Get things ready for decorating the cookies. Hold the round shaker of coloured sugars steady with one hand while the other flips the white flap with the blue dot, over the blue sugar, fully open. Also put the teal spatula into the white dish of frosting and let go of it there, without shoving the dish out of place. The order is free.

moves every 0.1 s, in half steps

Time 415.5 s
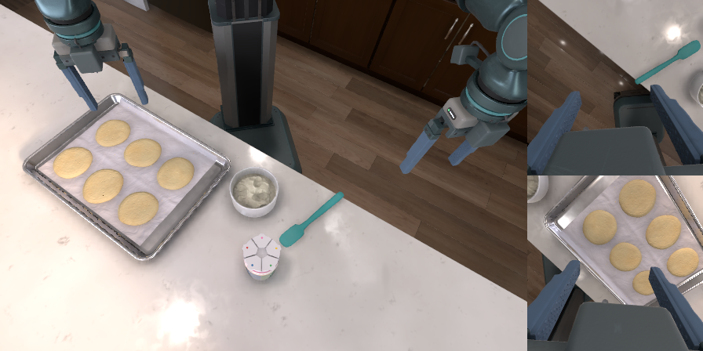C559 R432609353499600500402499481080e436546378 L571609321500600500402500480080e566546347

R500496502500500500460 L500496502
R507496493496494498460 L494496501496504500500
R516496478489486495460 L486496498492508499500
R524494465483478494500 L475496495488514497500
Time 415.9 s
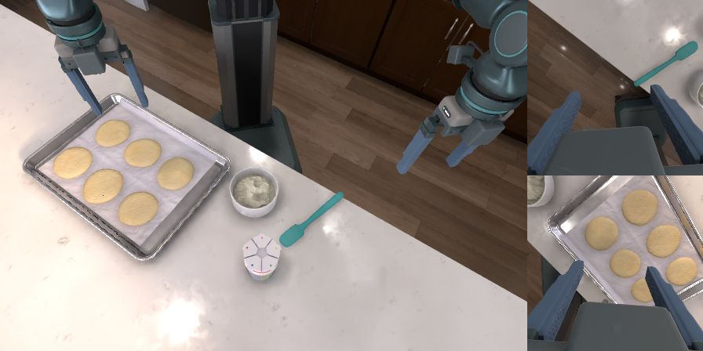C559 R434609349502600495403500474065e437546378 L569609321501600496401500484080e565546348

R529492454477472495460 L469494492486518498500
R534490450475470495460 L465494492484520498500
R534488450477470493460 L463492490482522500500
R535486452477470493471 L463490490480522500500
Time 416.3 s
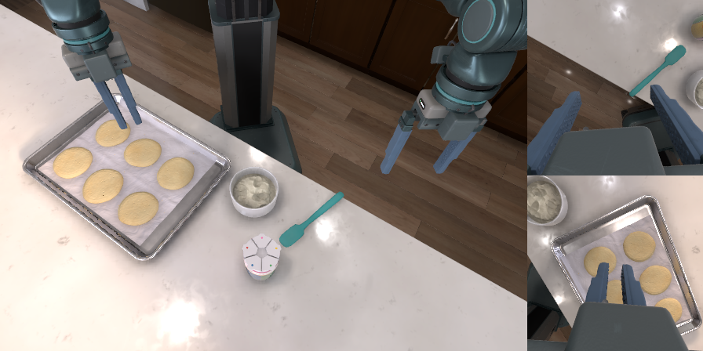C559 R441607338509598480411499454007e439546377 L561608318500599484400500499080e559546353

R535484452477468493500 L463488490480522500500
R537482451477468491500 L461488490482522502500
R537478451477470491500 L461486490482522502500
R535476452477470489500 L461486490482520502500
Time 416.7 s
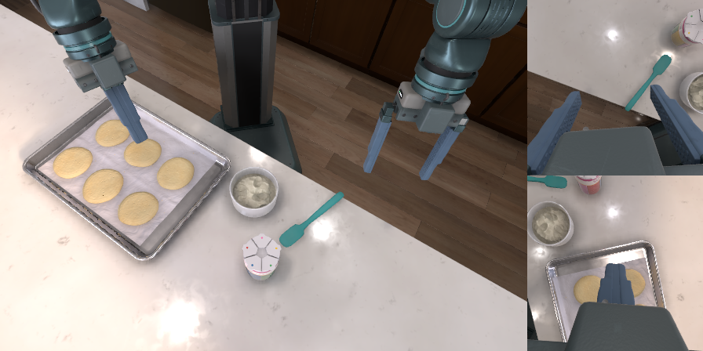C559 R449604328521592468424494435000e439546374 L553606316496596471401500515080e554546358

R535474454479470488500 L461484492482520504500
R535472454479470488500 L461482490482522504500
R537470453479470488500 L461482490482522504500
R539468453478470486500 L459480491483522506500
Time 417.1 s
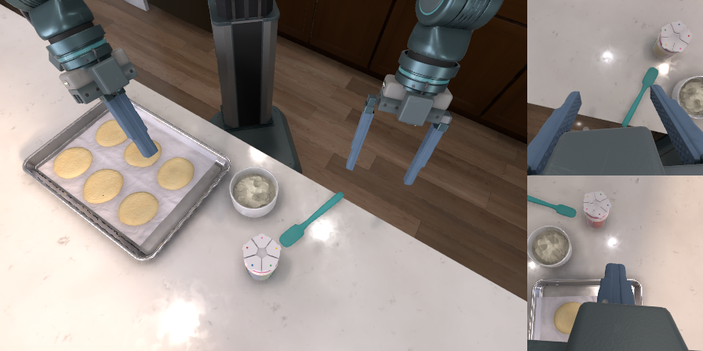C559 R457599317536584461439489421000e437546368 L545603313488591461405500530080e550546363

R539466453478470486500 L459478493483522508500
R539464453478470486500 L459478493483522508500
R539462455478470486500 L459476493483522508500
R539460455480470484500 L459474493483522508500
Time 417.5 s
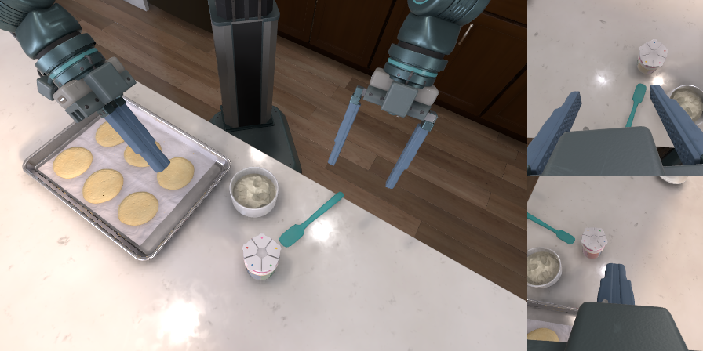C559 R465593307553574459457482412000e435546360 L536599311476585453411500545080e549546366

R539458455480472482500 L459474493483522508500
R537456455480472482500 L459474493485520510500
R537454455480470482500 L457472495485520512500
R537452455482470480500 L457470495485522512500
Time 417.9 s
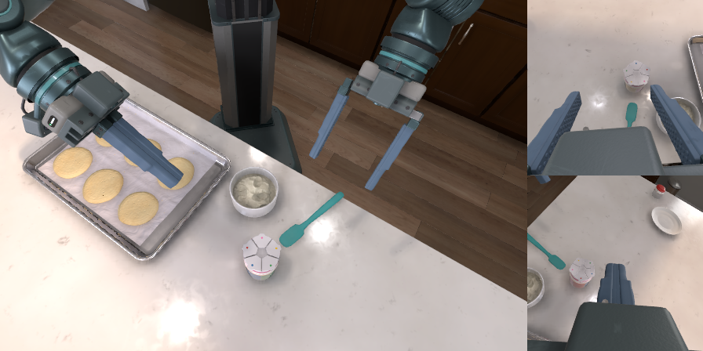C559 R473584297570560463474474407000e433546348 L527595309462577449419499559080e548546367

R537450457484472480500 L459470495485522512500
R539448457484472480500 L459470495485522512500
R539448457482472480500 L459468497485522512500
R536450462484474480500 L463470496487518512500
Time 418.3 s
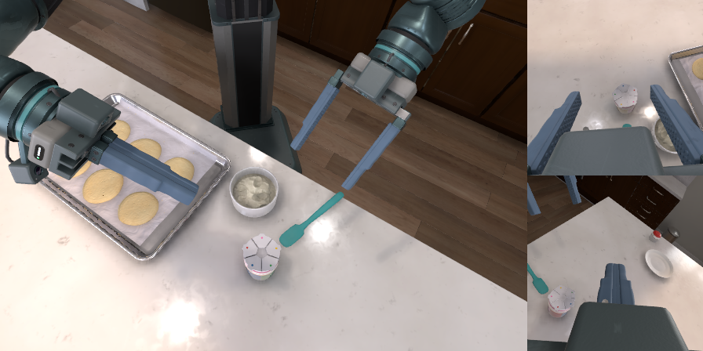C559 R481575287585545472488465407000e432546332 L518589307448568448429500571080e548546366

R530452466488478481500 L470474498491516511500
R522466477492484487500 L480482500495510507500
R511482493 L492490501496504502500
R504490504498498498500
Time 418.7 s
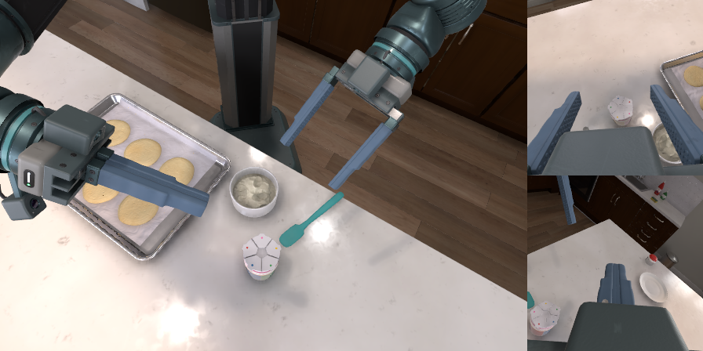C559 R485570283590537479494462408000e432546322 L514587307443564449434500575080e548546364

hold
hold
L502496502
hold
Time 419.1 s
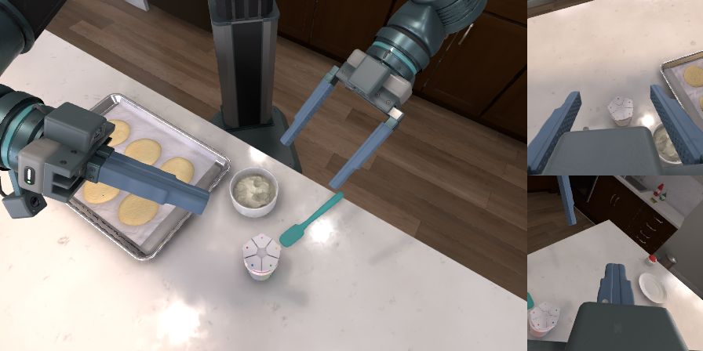C559 R485570283590537479494461408000e432546322 L514587307443564449434500575080e548546365

L502494504
hold
L502496504
R500496504
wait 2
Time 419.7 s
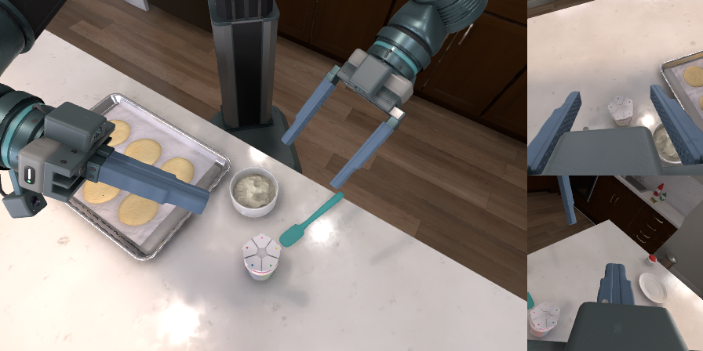C559 R485570283590537479494461408000e432546322 L515587307443564449434500575080e549546365

R500498504 L500500504
R500506502e500512500 L500506504e502512498
R500516502e500520498 L500516502e502520498
R500524502e500528500 L500524502e502528496
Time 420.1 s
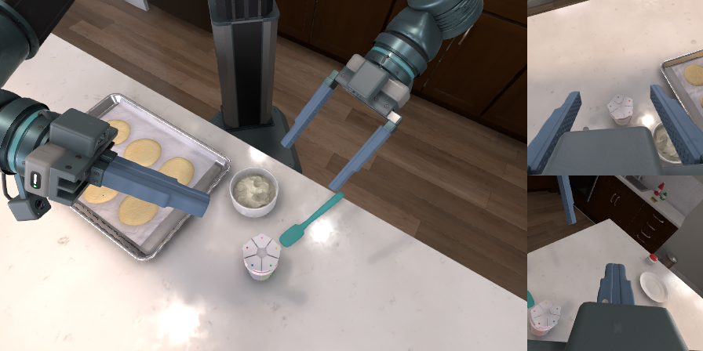C559 R484572283590537479494461408000e432548322 L515589307443564449434500575080e548548365

R502530504e500536500 L500532502e502536498
R502538504e502540500 L500538502e502540496
R500544502e502544500 L500544502e500544496
R500552502e502546498 L500552502e499546494
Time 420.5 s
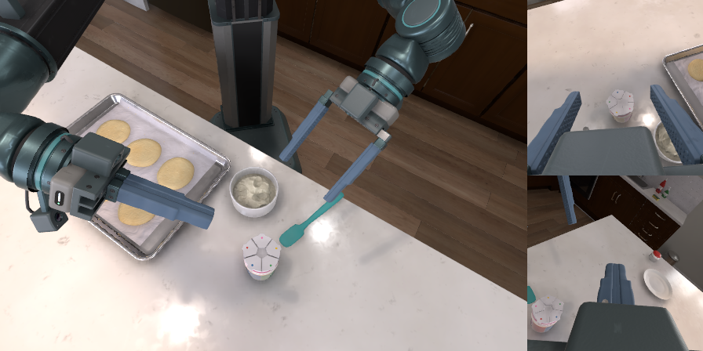C559 R485582283590537479494461408000e432556322 L515598307443565449434500575080e548556365

R500552502e502546500 L500552504e499546494
R500550504e502546500 L500550504e500546496
R500548504e502546500 L500548504e502546496
R500546504e502546500 L500546502e502546496
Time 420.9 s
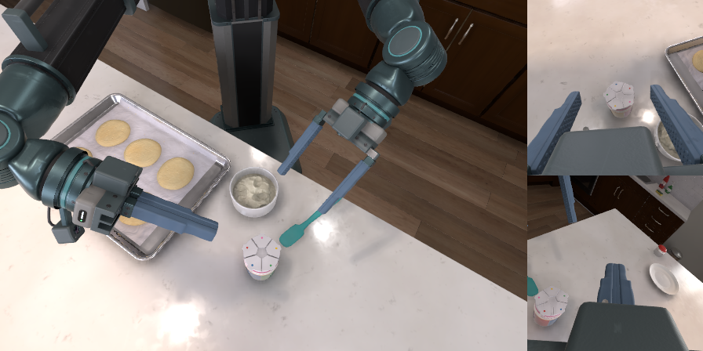C559 R485592283590538479495461408000e432566322 L515609307444565450434500575080e548566364

R500548502e502546498 L500548502e501546494
R500546502e502544498 L502548502e502544496
R500546502e502546498 L502548502e502546496
R500546502e502544500 L500548502e502544496
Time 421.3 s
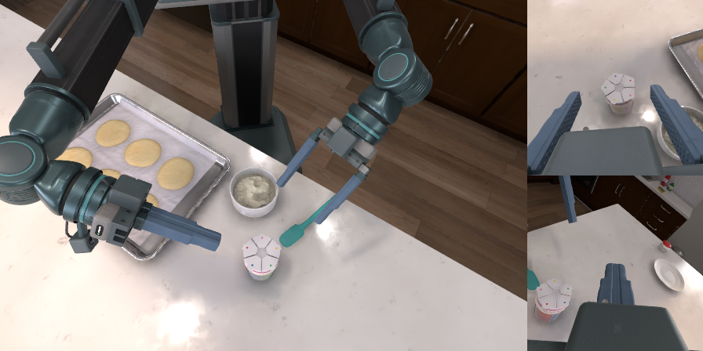C559 R485602283590538479495461408000e432576322 L515619307444565450434500575080e548576364

R500546502e502544500 L500548502e500544496
R500548504e502546500 L500548504e500546496
R500548504e502546500 L500548504e502546496
R502544502e502546500 L500546502e502546498
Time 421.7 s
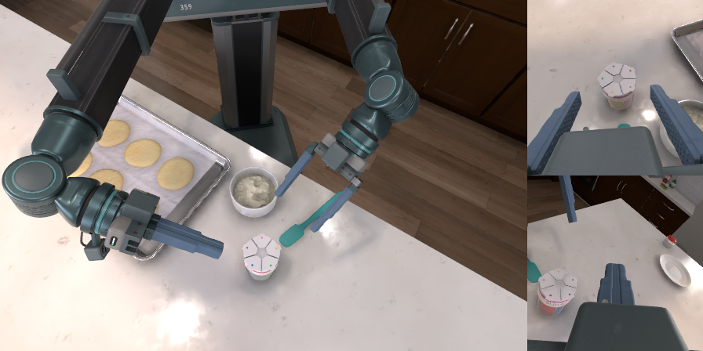C559 R485612283590539479495461408000e432586322 L515629307444566450434500575080e548586364

R502544502e502544498 L500546502e502544496
R500546502e500546500 L500546502e502546496
R500548502e500546500 L502550502e502546496
R500548502e500546500 L502550502e502546496
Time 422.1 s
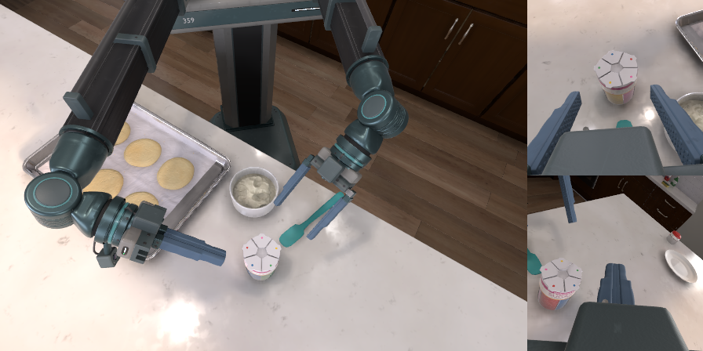C559 R485622283590539479495461408000e432596322 L515639307444566450434500575080e548596364

R500546502e500546500 L500548502e502546496
R500546504e500546500 L500548502e500546498
R500548504e500546500 L500548502e500546496
R500548502e502546500 L500548502e502546496
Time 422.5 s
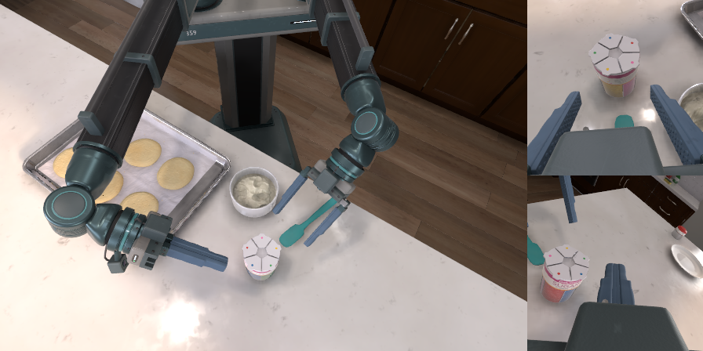C559 R485632283590539479495461408000e432606322 L515649307444566450434500575080e548606364

R500544502e500546498 L500546504e502546498
R500546502e500546500 L500548504e502546498
R500544502e500544500 L500546502e502544496
R500546502e502546500 L500546502e502546496
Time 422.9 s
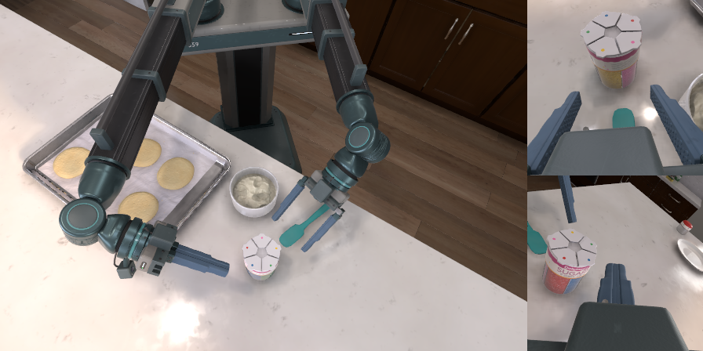C559 R485642283590538479495461408000e432616322 L515659307444565450434500575080e548616364

R500542502e500544500 L500542502e502544498
R500534504e498544500 L500536502e504544500
R500526502e498536500 L500528502e504536500
R500518502e500524500 L502518502e504524498
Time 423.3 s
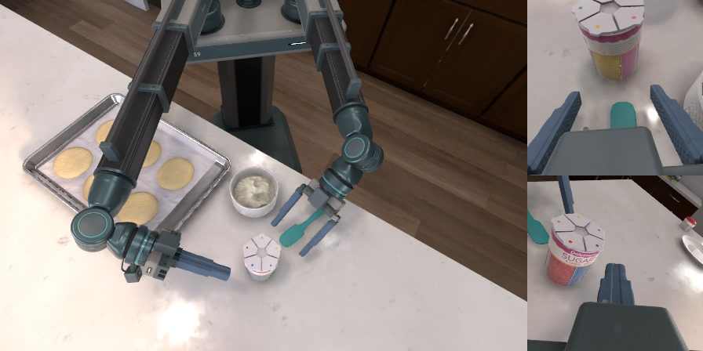C559 R485650283590537479494461408000e432626322 L515667307443564449434500575080e548626365

R500508502e500514500 L502508502e502514498
L500500502
hold
hold
hold
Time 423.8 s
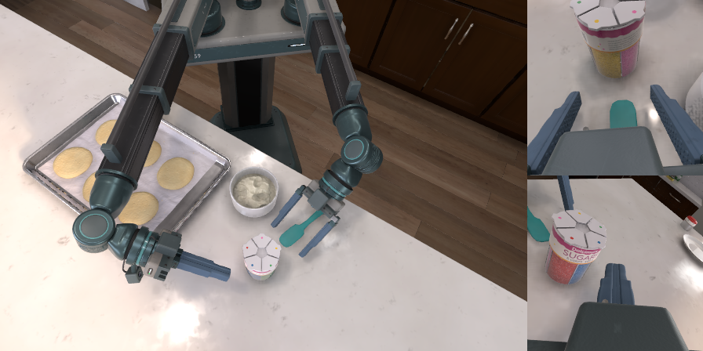C559 R484651283590537479494461408000e432627322 L515668307443564449434500575080e549627365

R506500499500502502500 L489496493
R510502499 L478496484500502502500
R514506498500500504500 L465496474
R516508498501500506500 L458496469
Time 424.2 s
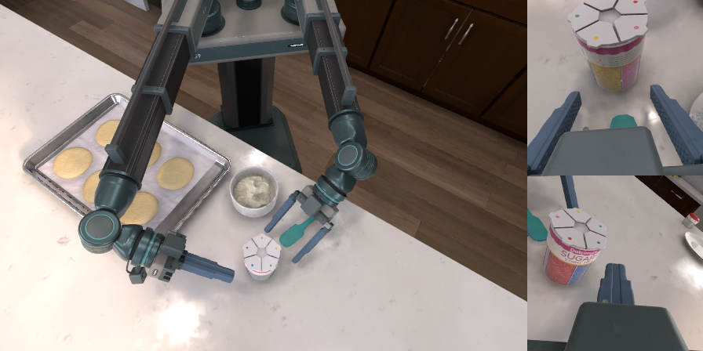C559 R487652283589539478495461408000e433627322 L509668303442564450434499575080e546627361

R518510498503500506500 L456496467
R518510498503500506500 L462496470
R518510498501500506500 L466494472
R518508498501500506500 L471494475
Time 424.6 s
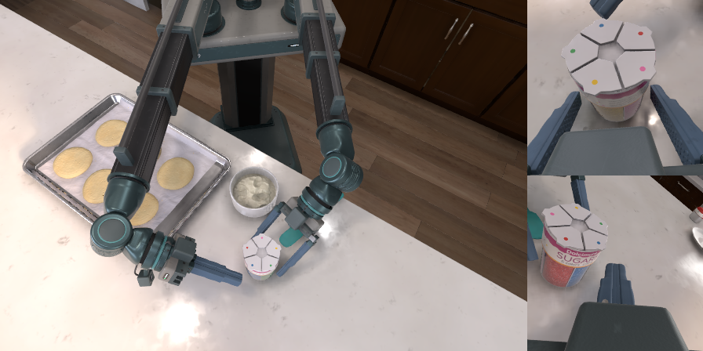C559 R490655282587544479496462407000e438627321 L501668296442564450434499575080e539627354

R514506498500500504500 L476496481
R510504499500500504500 L482496488
hold
hold
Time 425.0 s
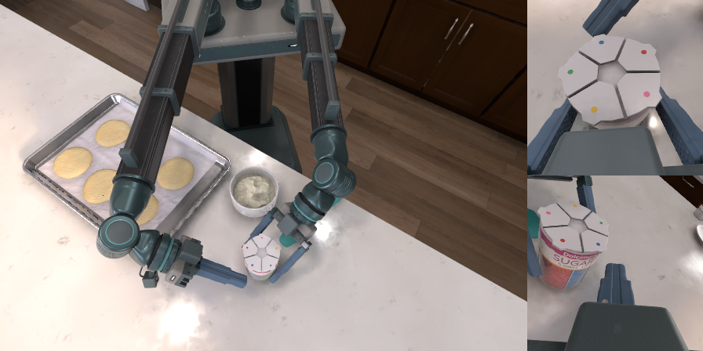C559 R492656281586546479497463407000e440627320 L498668294442564450434499575080e535627351

L502496502498500500460
L500496502498500500460
L500496502500500500460
hold
hold
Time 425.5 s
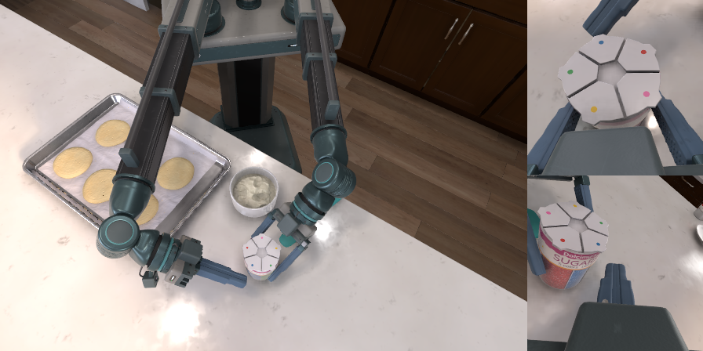C559 R492656281586546479497463407000e440627320 L498668294442564450434500575070e535627351

L500496502500500500460
L500496502498500500490
L500496502498500500490
L500496502500500500490
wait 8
R505496507 L498496502
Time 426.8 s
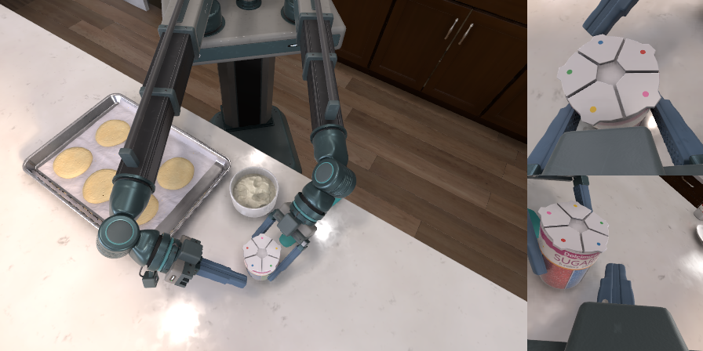C559 R492656281586546479497463407000e440627320 L498668294442564450434500575069e535627351

R507498511
R510496513
R510496513
R508494513
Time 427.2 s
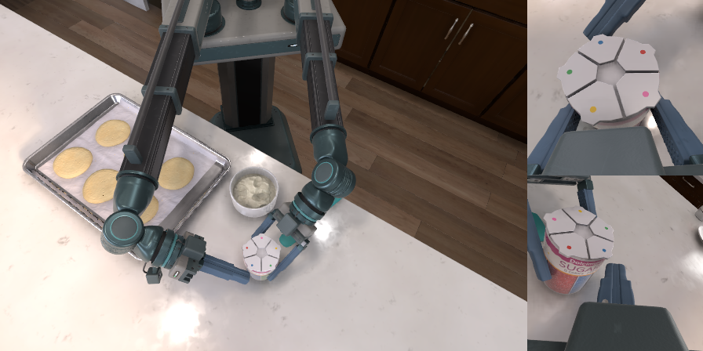C559 R494656284586546479497463407000e442627322 L498668294442564450434500575069e535627351

R505490509500500498500
R503488506500500496500
R504484504497500494500
R505482505497500494500
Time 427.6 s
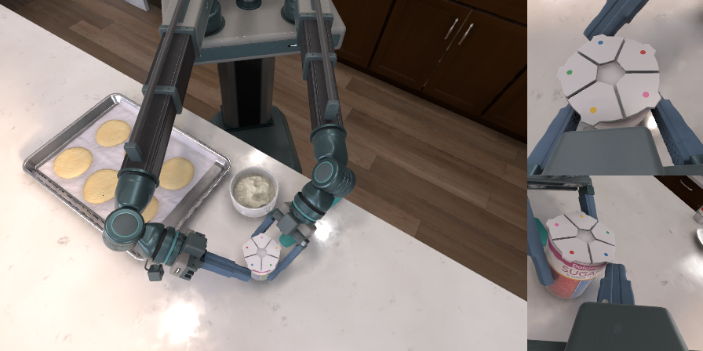C559 R494655284587544478496462407000e442627324 L498667294442564449434500575069e535627351

R503482508499500494500
R505482509499498492500
R507482511499498492500
R507482509499500492500
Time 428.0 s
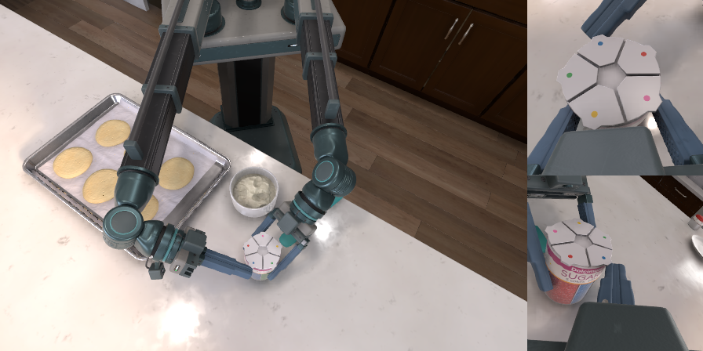C559 R495653285589540478495462408000e441627325 L498667294441563449434500575070e535627352

R505480507499500492500
R503478508499498490500
R503482508497498492500
R507484511497500492500 L500498500
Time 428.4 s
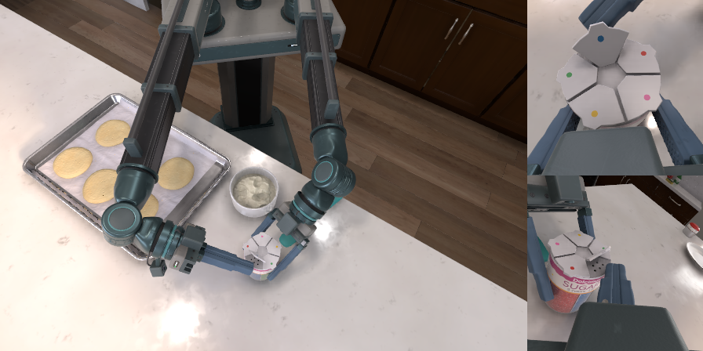C559 R495650286591535478493461408000e441627326 L498667294442564449434500575070e535627351

R512486517499500494500
R512488517
R512492517500500498500
R510496515
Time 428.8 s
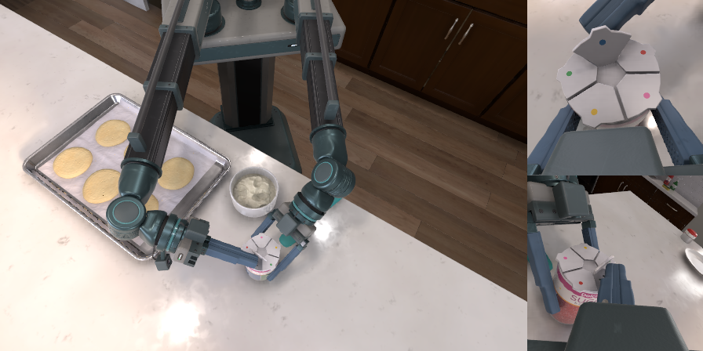C559 R498648289592532478492461408000e442627329 L498668294442564450434500575069e535627351

R507496511
R505496507
R502496504
R498494496
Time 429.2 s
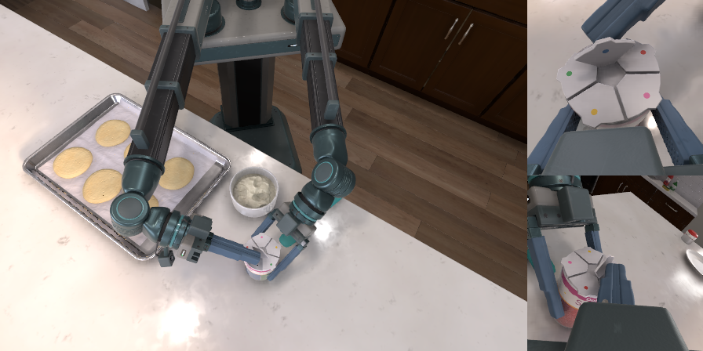C559 R499648291592532477491461408000e443627330 L498667294442564449434500575069e535627351

R488492487500500498500
R474490481
R461490478498500496500
R451490476
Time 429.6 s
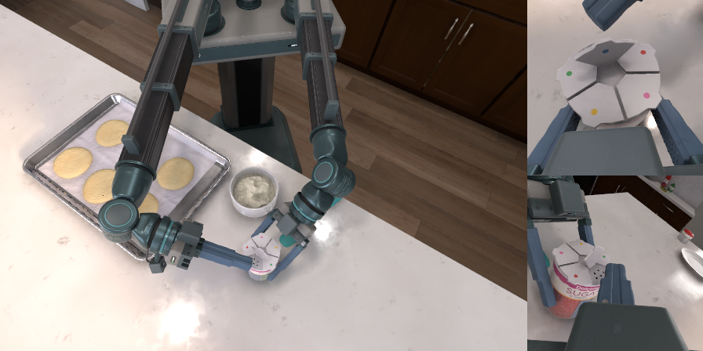C559 R494647287592531477491460409000e439627327 L498668294442564450434500575069e535627351

R444490472500500496500
R446490472
R455492477500500498500
R477494489
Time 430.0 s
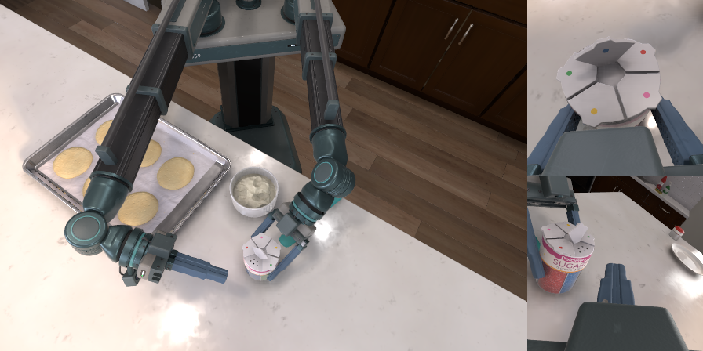C559 R483646281593529477490460409000e429627321 L498668294442564450434500575069e535627351

R492494497
hold
hold
L500496502
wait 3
L500496502500500500511
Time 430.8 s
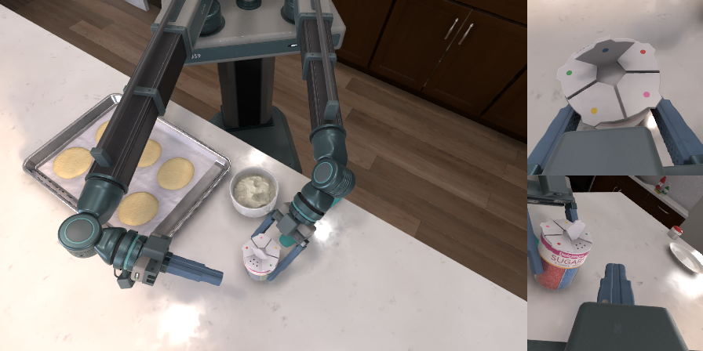C559 R482645280593528477490460409000e428627320 L498668294442564450434500575069e535627351

hold
hold
hold
hold
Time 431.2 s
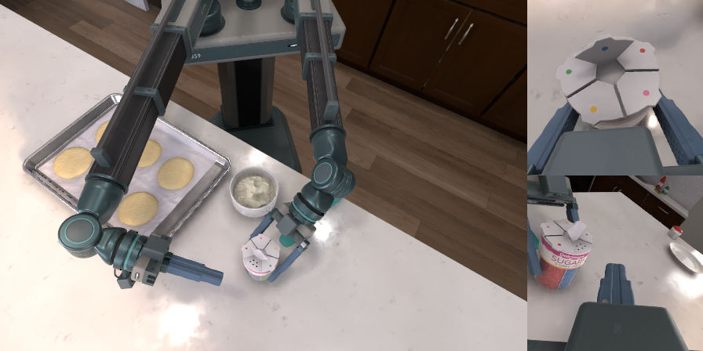C559 R482646280593528477490460409000e428627320 L498668294442564450434499575080e535627351

hold
L502494504
L514492513498498500500
L529492525
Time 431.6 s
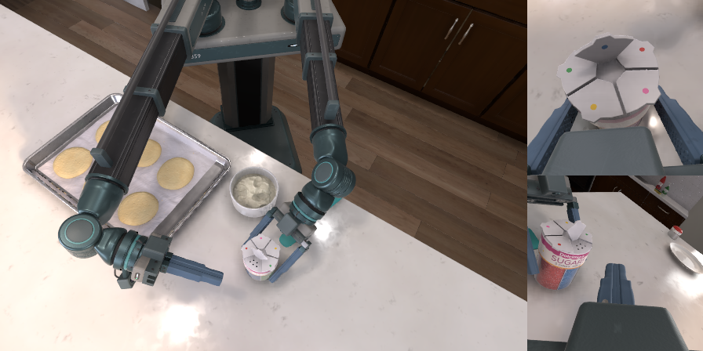C559 R482646280593528477490460409000e428627320 L499668294442564449434500575080e535627352

L545494539
L558494550
L563496557
L563496559500500500500
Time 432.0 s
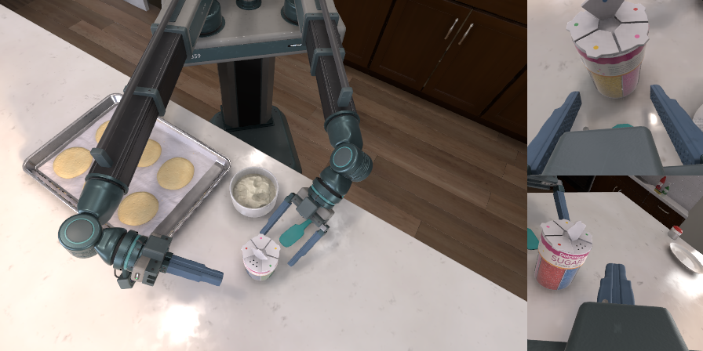C559 R482646280593528477490460409000e428627320 L510667304442564449434500575080e545627362

L554496550
L541496538
L525496521
hold
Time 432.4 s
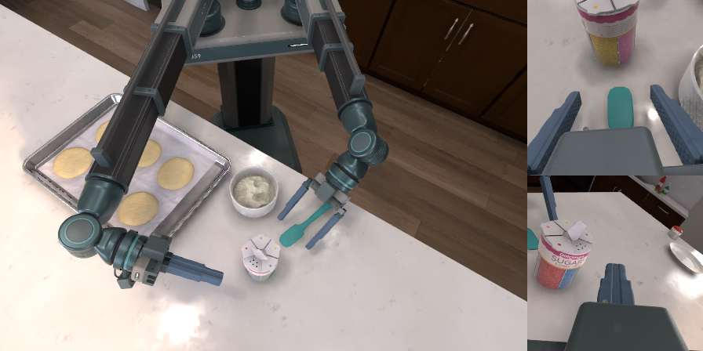C559 R482645280593528477490460409000e428627320 L519667312442563448433500575080e552627369

hold
hold
hold
R500486502e500492498 L500488502e500492500
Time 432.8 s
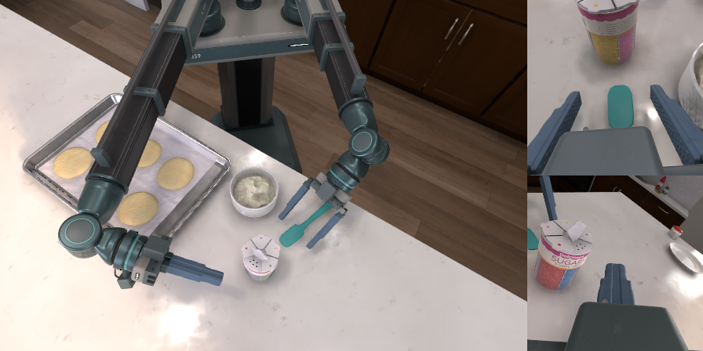C559 R482645280593528477490460409000e428627320 L519667312442564449433500575080e552627369

R500472502e500476498 L500472502e500476500
R500454502e500462498 L500456502e500462500
R500448504e500454498 L500448502e500454500
R500452502e500456498 L500452502e500456500
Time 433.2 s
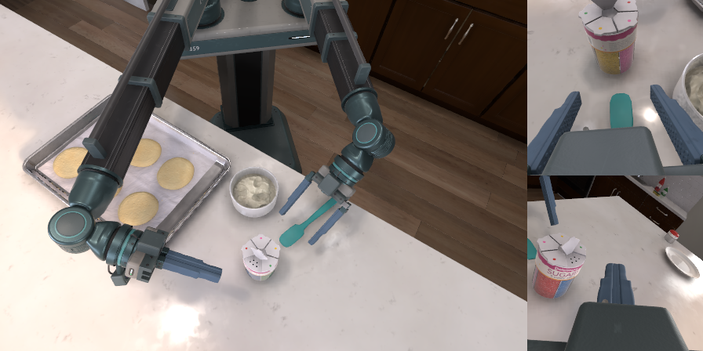C559 R482637281593529477490460409000e428620320 L519659312442564449434500575080e552620369

R500464502e500470498 L500466502e500470500
hold
hold
L500498502
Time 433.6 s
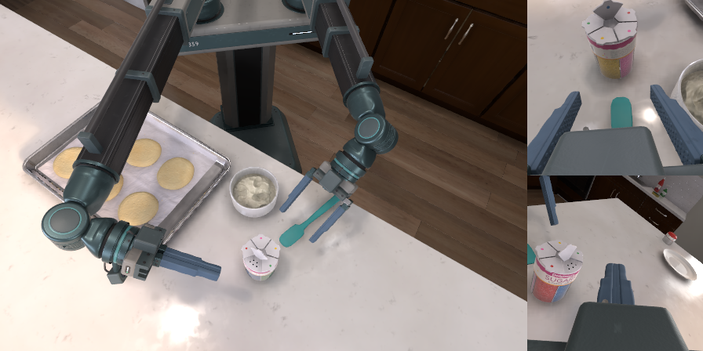C559 R482635280593529477490460409000e428616320 L519656312442564449434500575080e552616369

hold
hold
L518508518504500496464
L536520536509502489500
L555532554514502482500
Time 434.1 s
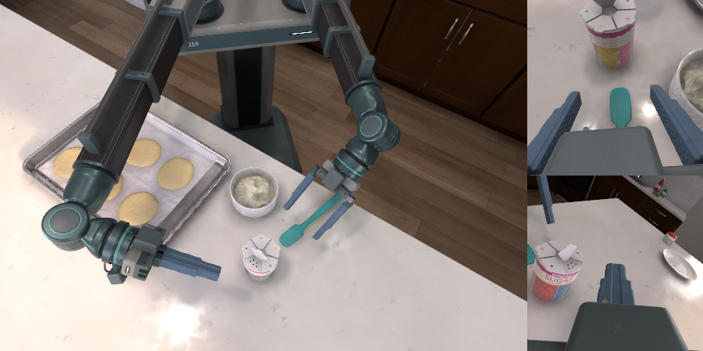C559 R482635280593528477490460409000e428616320 L523659315445567451434500575080e554616371

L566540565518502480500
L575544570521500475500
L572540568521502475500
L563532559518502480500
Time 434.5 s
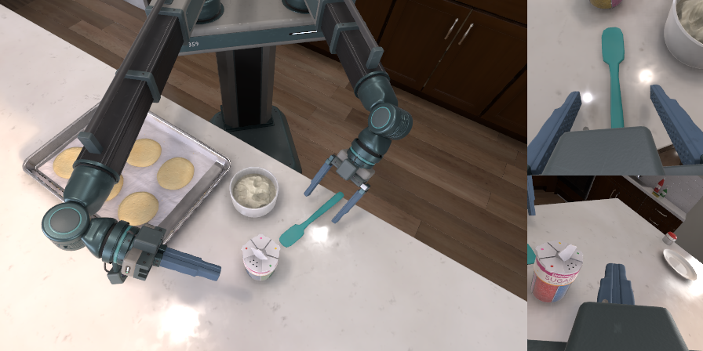C559 R482634280593529477490460409000e428616320 L537667329456582462435500576080e560616378

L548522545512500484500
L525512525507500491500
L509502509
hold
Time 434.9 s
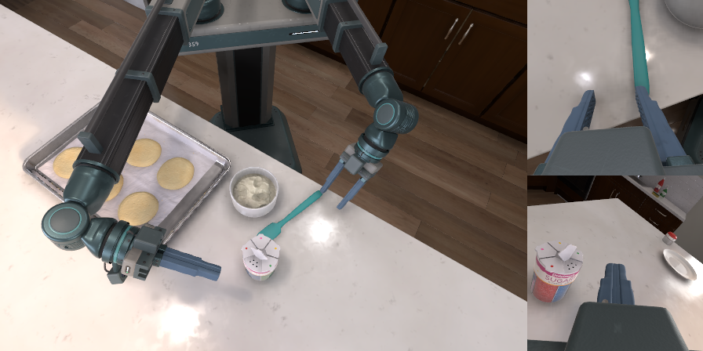C559 R482634280593529477490460409000e428616320 L543671335462587467435500576044e562616380

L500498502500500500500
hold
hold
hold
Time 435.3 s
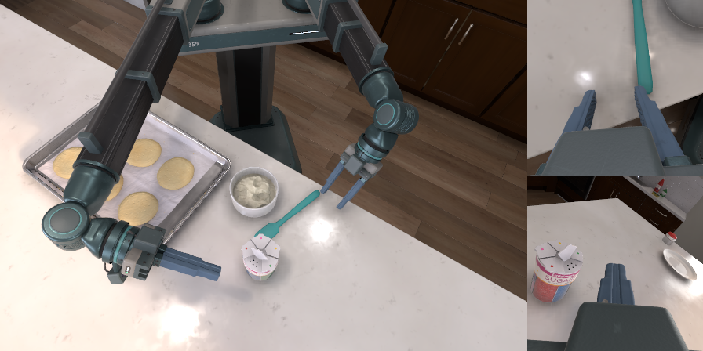C559 R482634280593529477490460409000e428616320 L543671335462587468435500576044e562616380

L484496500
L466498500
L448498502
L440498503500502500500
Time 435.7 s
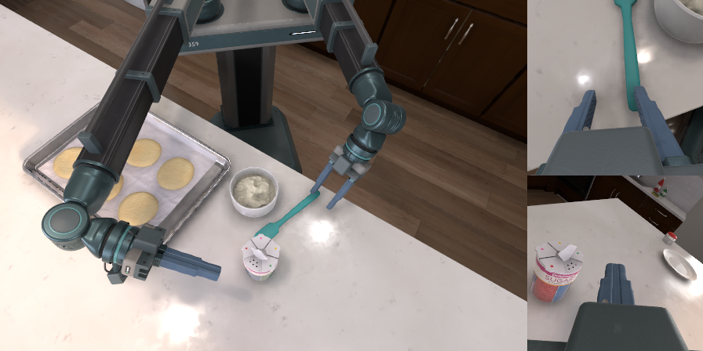C559 R482634280593529477490460409000e428616320 L535671334463587468435500576044e557616380

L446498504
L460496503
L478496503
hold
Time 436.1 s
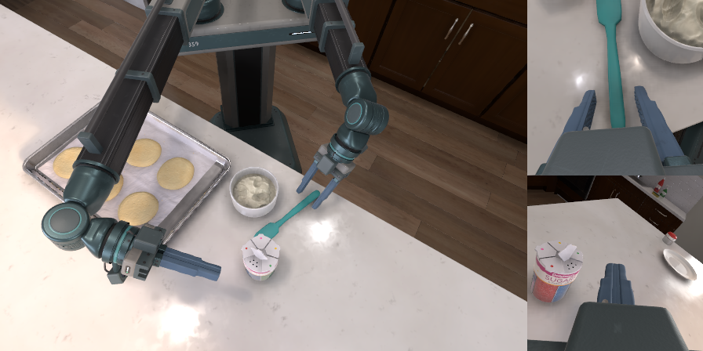C559 R482634280593529477490460409000e428616320 L528671335462587468436500576044e549616380

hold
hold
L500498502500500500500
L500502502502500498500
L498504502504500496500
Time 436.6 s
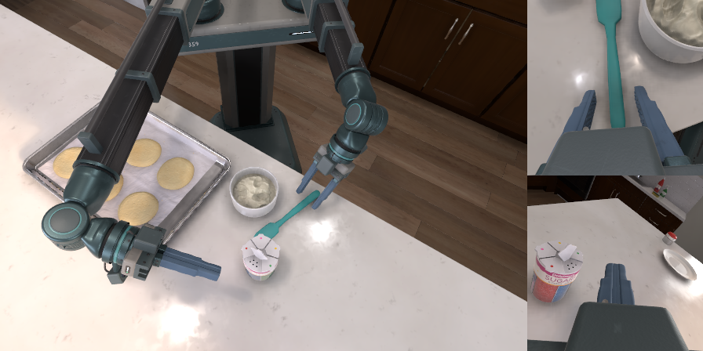C559 R482634280593529477490460409000e428616320 L528671335463588469436500576044e549616380

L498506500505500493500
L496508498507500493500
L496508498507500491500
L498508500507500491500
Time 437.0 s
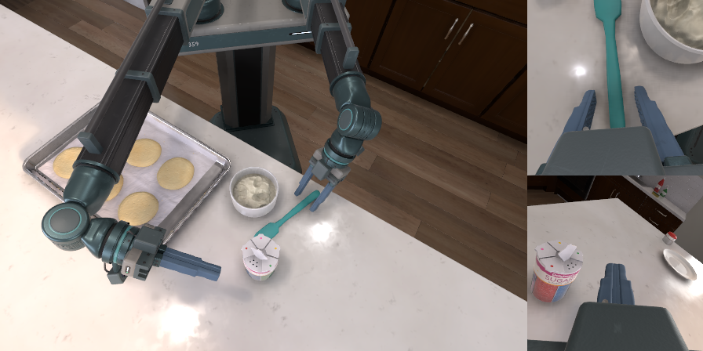C559 R482635280593529477490460409000e428616320 L527674334469591473436500576044e546616377

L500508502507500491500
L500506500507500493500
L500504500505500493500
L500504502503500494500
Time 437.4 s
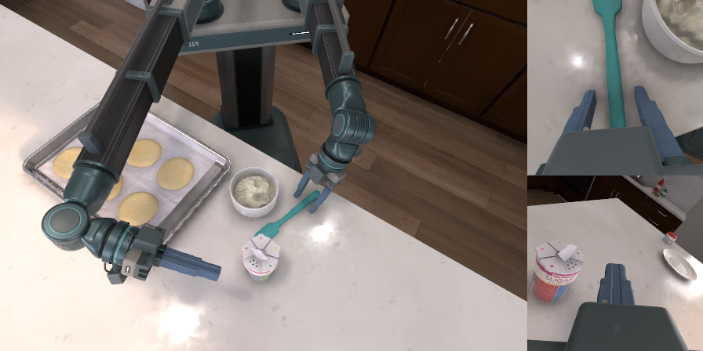C559 R482635280593529477490460409000e428616320 L527675334474594478436500576044e543616373

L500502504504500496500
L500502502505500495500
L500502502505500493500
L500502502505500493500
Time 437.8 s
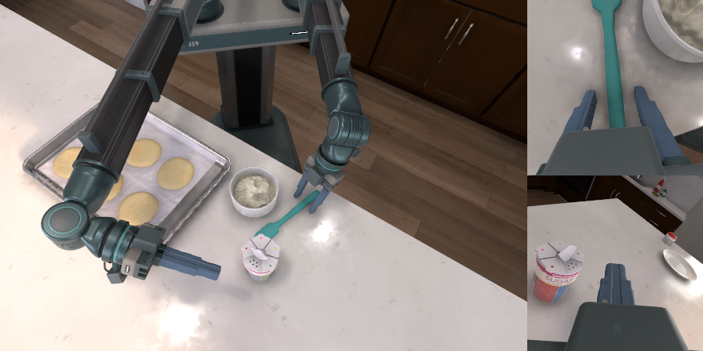C559 R482634281593528477490460409000e428616320 L527676334478596481435500576043e541616372

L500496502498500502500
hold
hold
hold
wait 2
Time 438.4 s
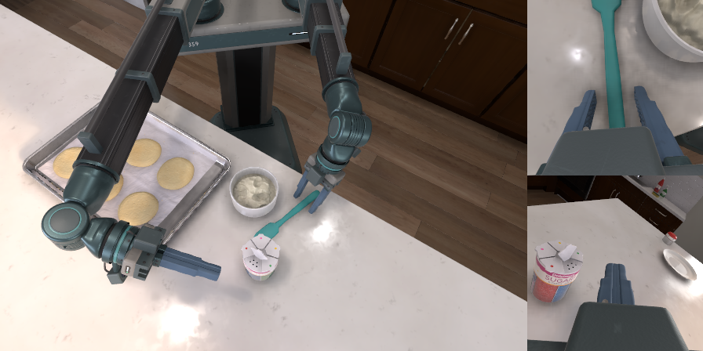C559 R482634280593528477490460409000e428616320 L527676334476595480435500576044e541616372

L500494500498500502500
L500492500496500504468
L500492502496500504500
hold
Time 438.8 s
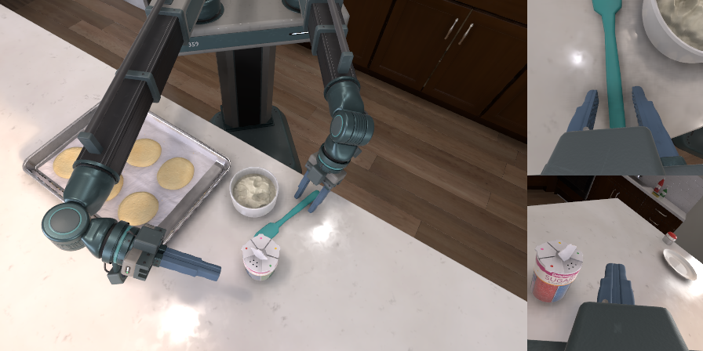C559 R482634280593529477490460409000e428616320 L527675334474594478435500576032e542616373

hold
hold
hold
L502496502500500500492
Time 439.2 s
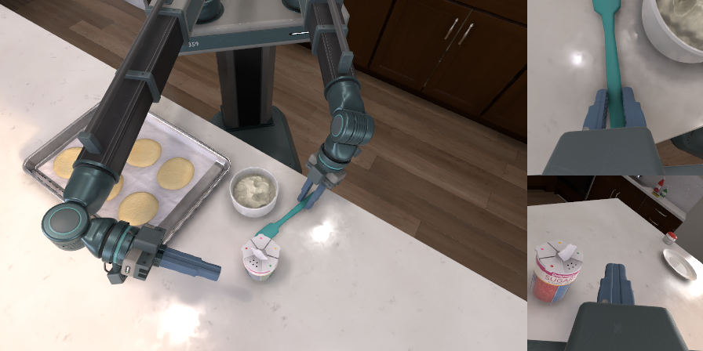C559 R482634280593529477490460409000e428616320 L527675334474594478435500576016e542616373

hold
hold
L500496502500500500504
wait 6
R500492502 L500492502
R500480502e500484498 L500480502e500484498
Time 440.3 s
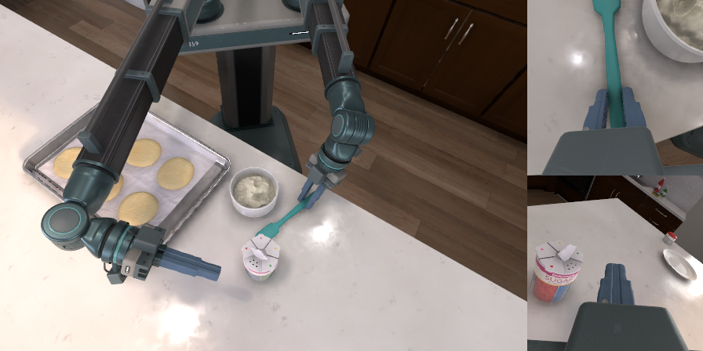C559 R482634280593529477490460409000e428616320 L527675334474594479435500576016e543616373

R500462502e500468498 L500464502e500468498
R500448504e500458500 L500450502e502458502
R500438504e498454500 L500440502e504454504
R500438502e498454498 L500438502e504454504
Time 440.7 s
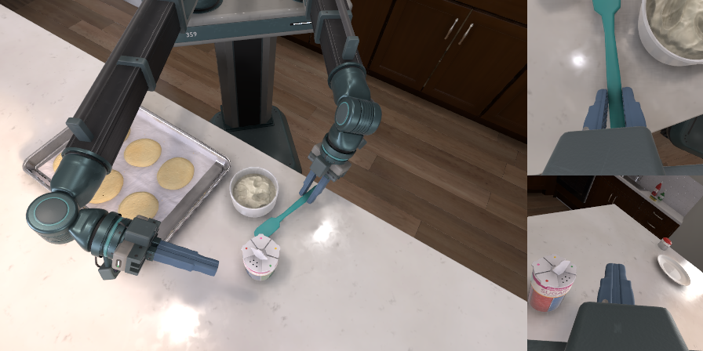C559 R482624280593527477490460409000e427608320 L527665334473594478435500576016e543608373

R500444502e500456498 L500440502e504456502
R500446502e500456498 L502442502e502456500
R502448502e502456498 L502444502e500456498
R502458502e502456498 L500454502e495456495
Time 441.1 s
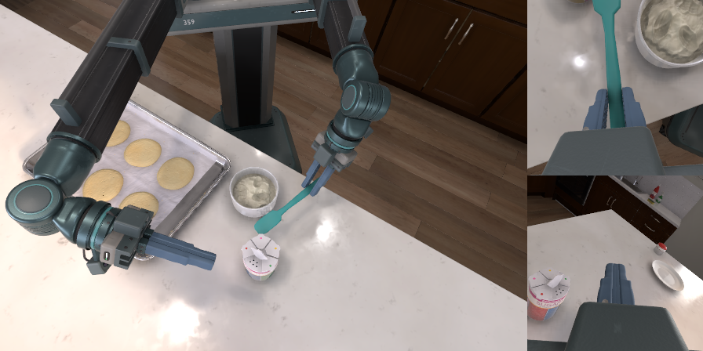C559 R482614280593528477490460409000e427598320 L527656334473594478435500576016e543598373

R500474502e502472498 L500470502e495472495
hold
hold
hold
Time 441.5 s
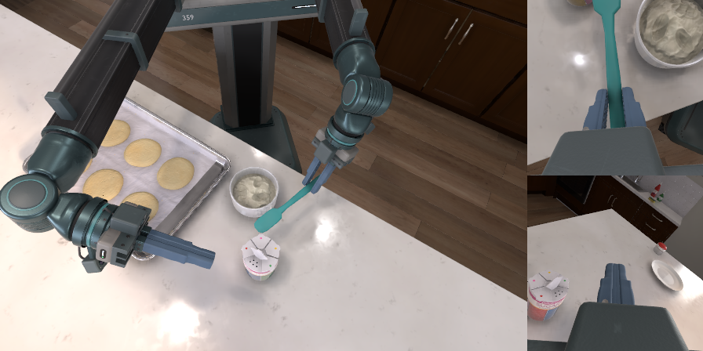C559 R482613280593529477490460409000e428594320 L527653334474594479435500576016e543594373

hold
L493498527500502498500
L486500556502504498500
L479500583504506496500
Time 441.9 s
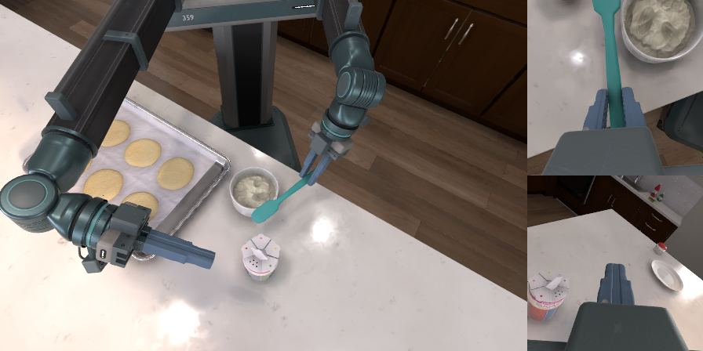C559 R482613280593529477490460409000e428594320 L526654341475595480437500577016e541594378

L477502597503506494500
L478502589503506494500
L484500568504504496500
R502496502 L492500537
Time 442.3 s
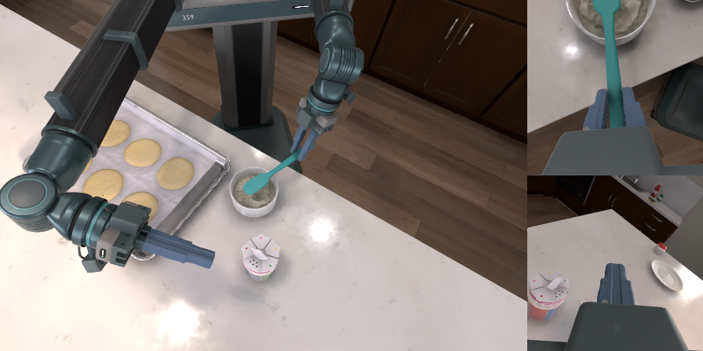C559 R482613280593529477490460409000e428594320 L521655357478596483440501580016e535594393

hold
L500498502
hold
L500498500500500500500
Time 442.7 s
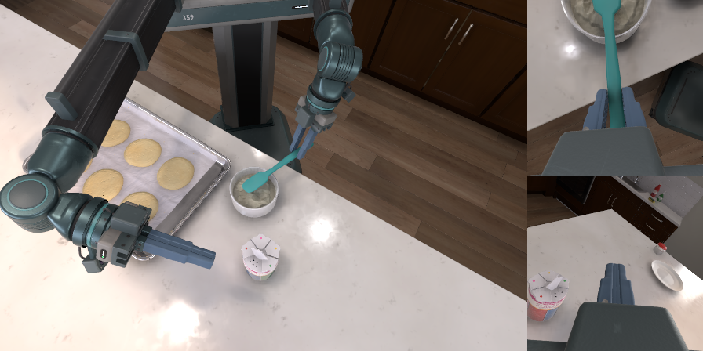C559 R482613280593529477490460409000e428594320 L521655358478596483440500580016e535594394

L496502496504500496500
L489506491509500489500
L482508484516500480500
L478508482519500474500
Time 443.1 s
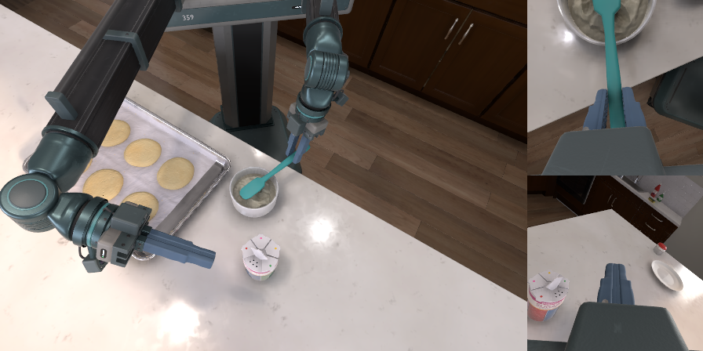C559 R482613280593529477490460409000e428594320 L518656355489599492440500580016e529594388

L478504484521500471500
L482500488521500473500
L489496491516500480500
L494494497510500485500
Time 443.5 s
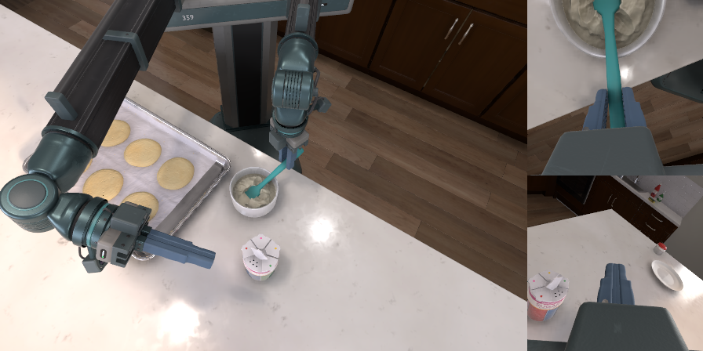C559 R482613280593529477490460409000e428594320 L515657352506600505440500580016e516594375

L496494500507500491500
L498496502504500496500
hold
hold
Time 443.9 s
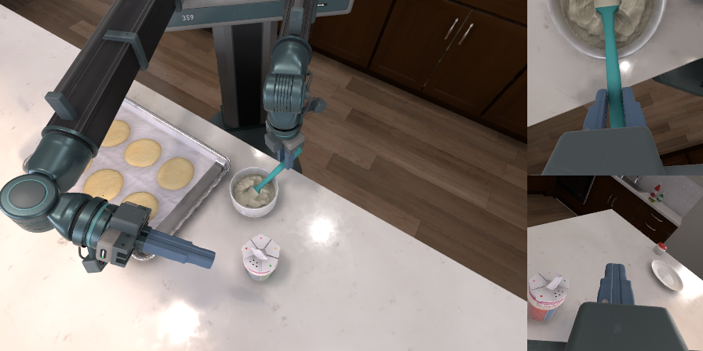C559 R482613280593529477490460409000e428594320 L514657352509599507440500580016e513594373

hold
R500496504500500500540 L502498502500500500528
R500496504500500500540
R502496502500500500540
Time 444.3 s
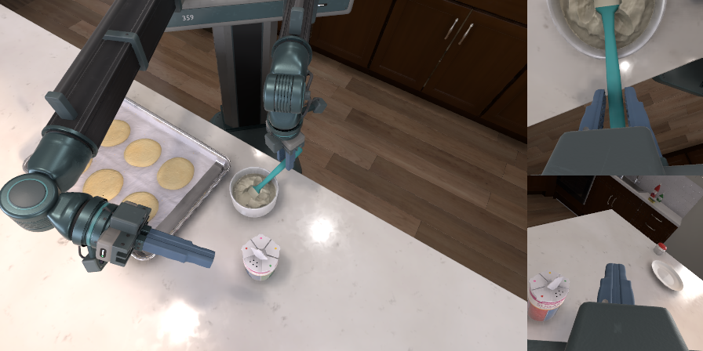C559 R482613281593529477490460409004e428594320 L514657352509599507440500580029e513594373

R502496502500500500540 L500496502
R502494502500500500532 L500496502
hold
hold
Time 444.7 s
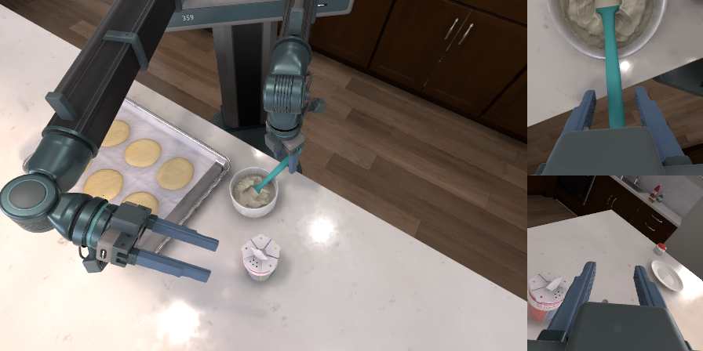C559 R482613280593528477490460409044e428594320 L514657352509599507440500580044e513594373

hold
L500496502500500502500
L498498500495500507500
L498498498489500513500
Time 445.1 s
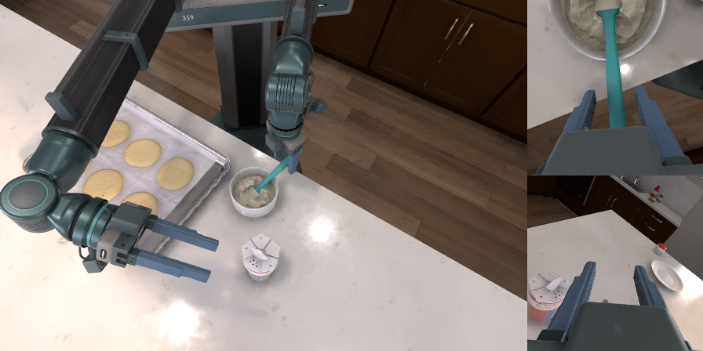C559 R482613280593528477490460409044e428594320 L514657352506600505440500580044e514594373

L496498496484500522500
L491496495479500529500
L489492495475500531500
L489484493475500531500
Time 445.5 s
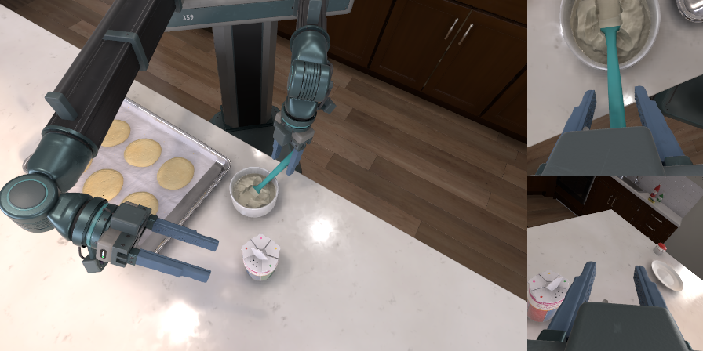C559 R482612280593529477490460409044e428594320 L512656350486599490440500580044e522594381

L489480493477500531500
L491474493475500531500
L491468495475500531500
L494462497475500531500
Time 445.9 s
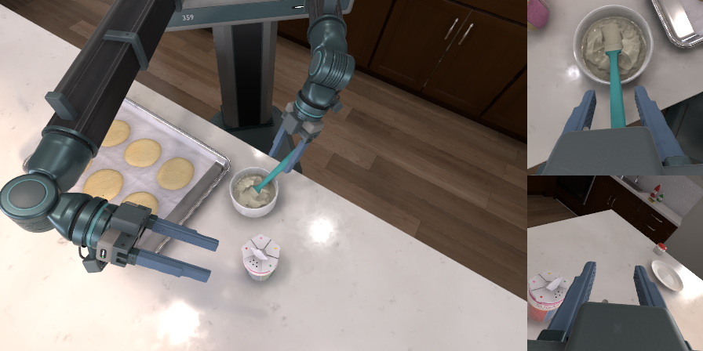C559 R482612280593528477490460409044e428594320 L510651349466590474440500580044e531594389

L496456498475500531500
L498450500476500533500
L500446502477500531500
L500444502477500531500
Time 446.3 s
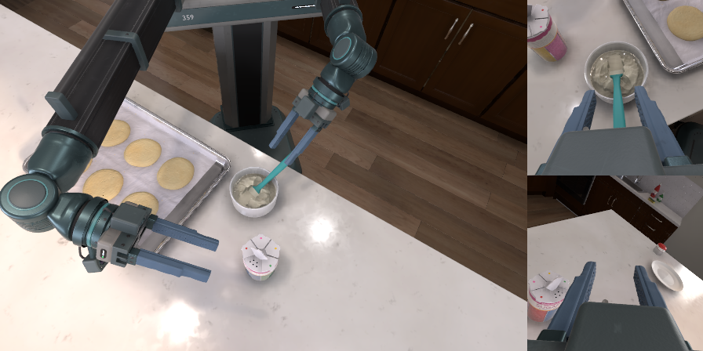C559 R482612280593528477490460409044e428594320 L510641348447575460440500580044e541594398

L500450502481500524500
L500460502484500520500
L500476502
hold
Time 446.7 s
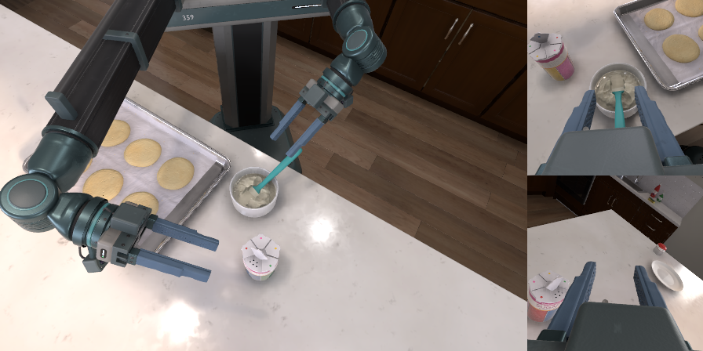C559 R482612280593529477490460409044e428594320 L510635348439564454440500580044e546594403

L500496502
hold
hold
hold
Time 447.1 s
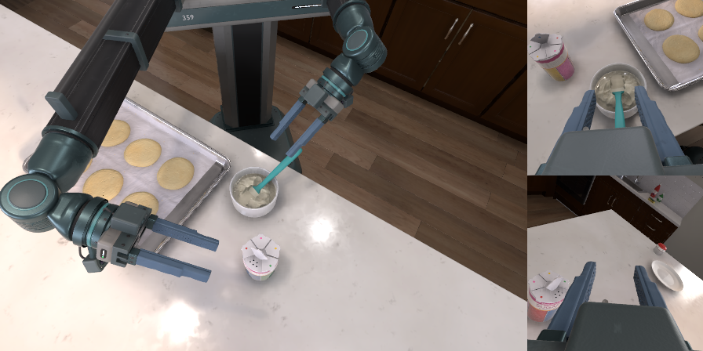C559 R482612280593529477490460409044e428594320 L510635348439564454440500580044e546594403

hold
hold
hold
hold
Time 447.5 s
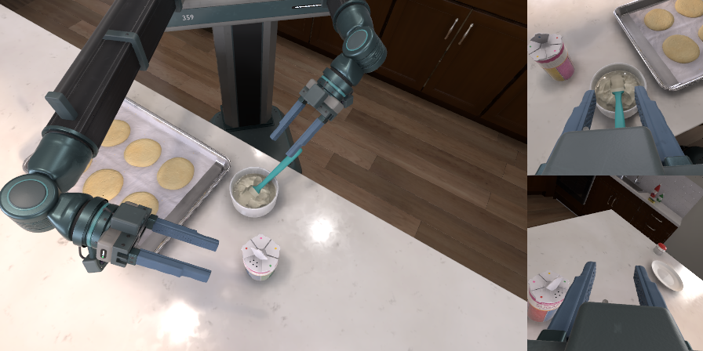C559 R482612280593529477490460409044e428594320 L510635348439564454440500580044e546594403

hold
hold
hold
hold
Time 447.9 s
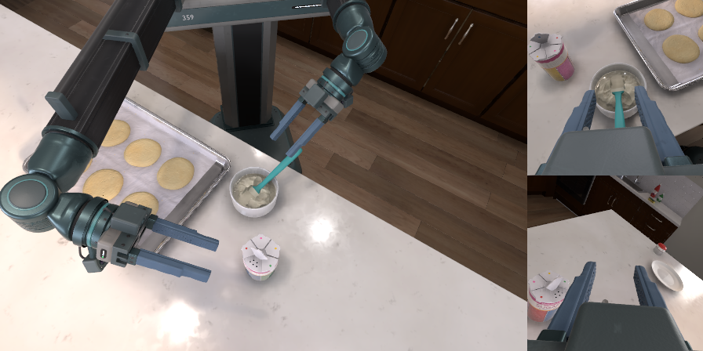C559 R482612280593529477490460409044e428594320 L510635348439564454440500580044e546594403

hold
hold
hold
hold
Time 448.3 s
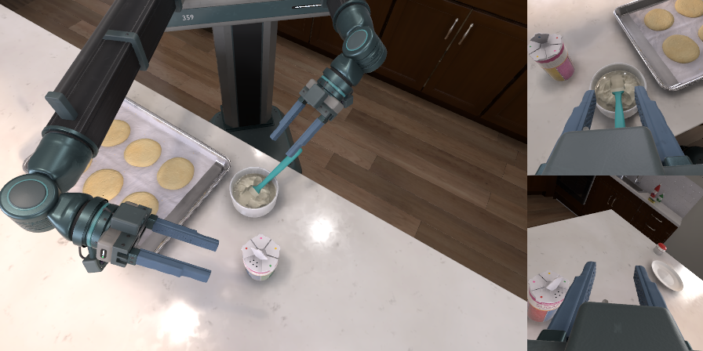C559 R482612280593529477490460409044e428594320 L510635348439564454440500580044e546594403

done
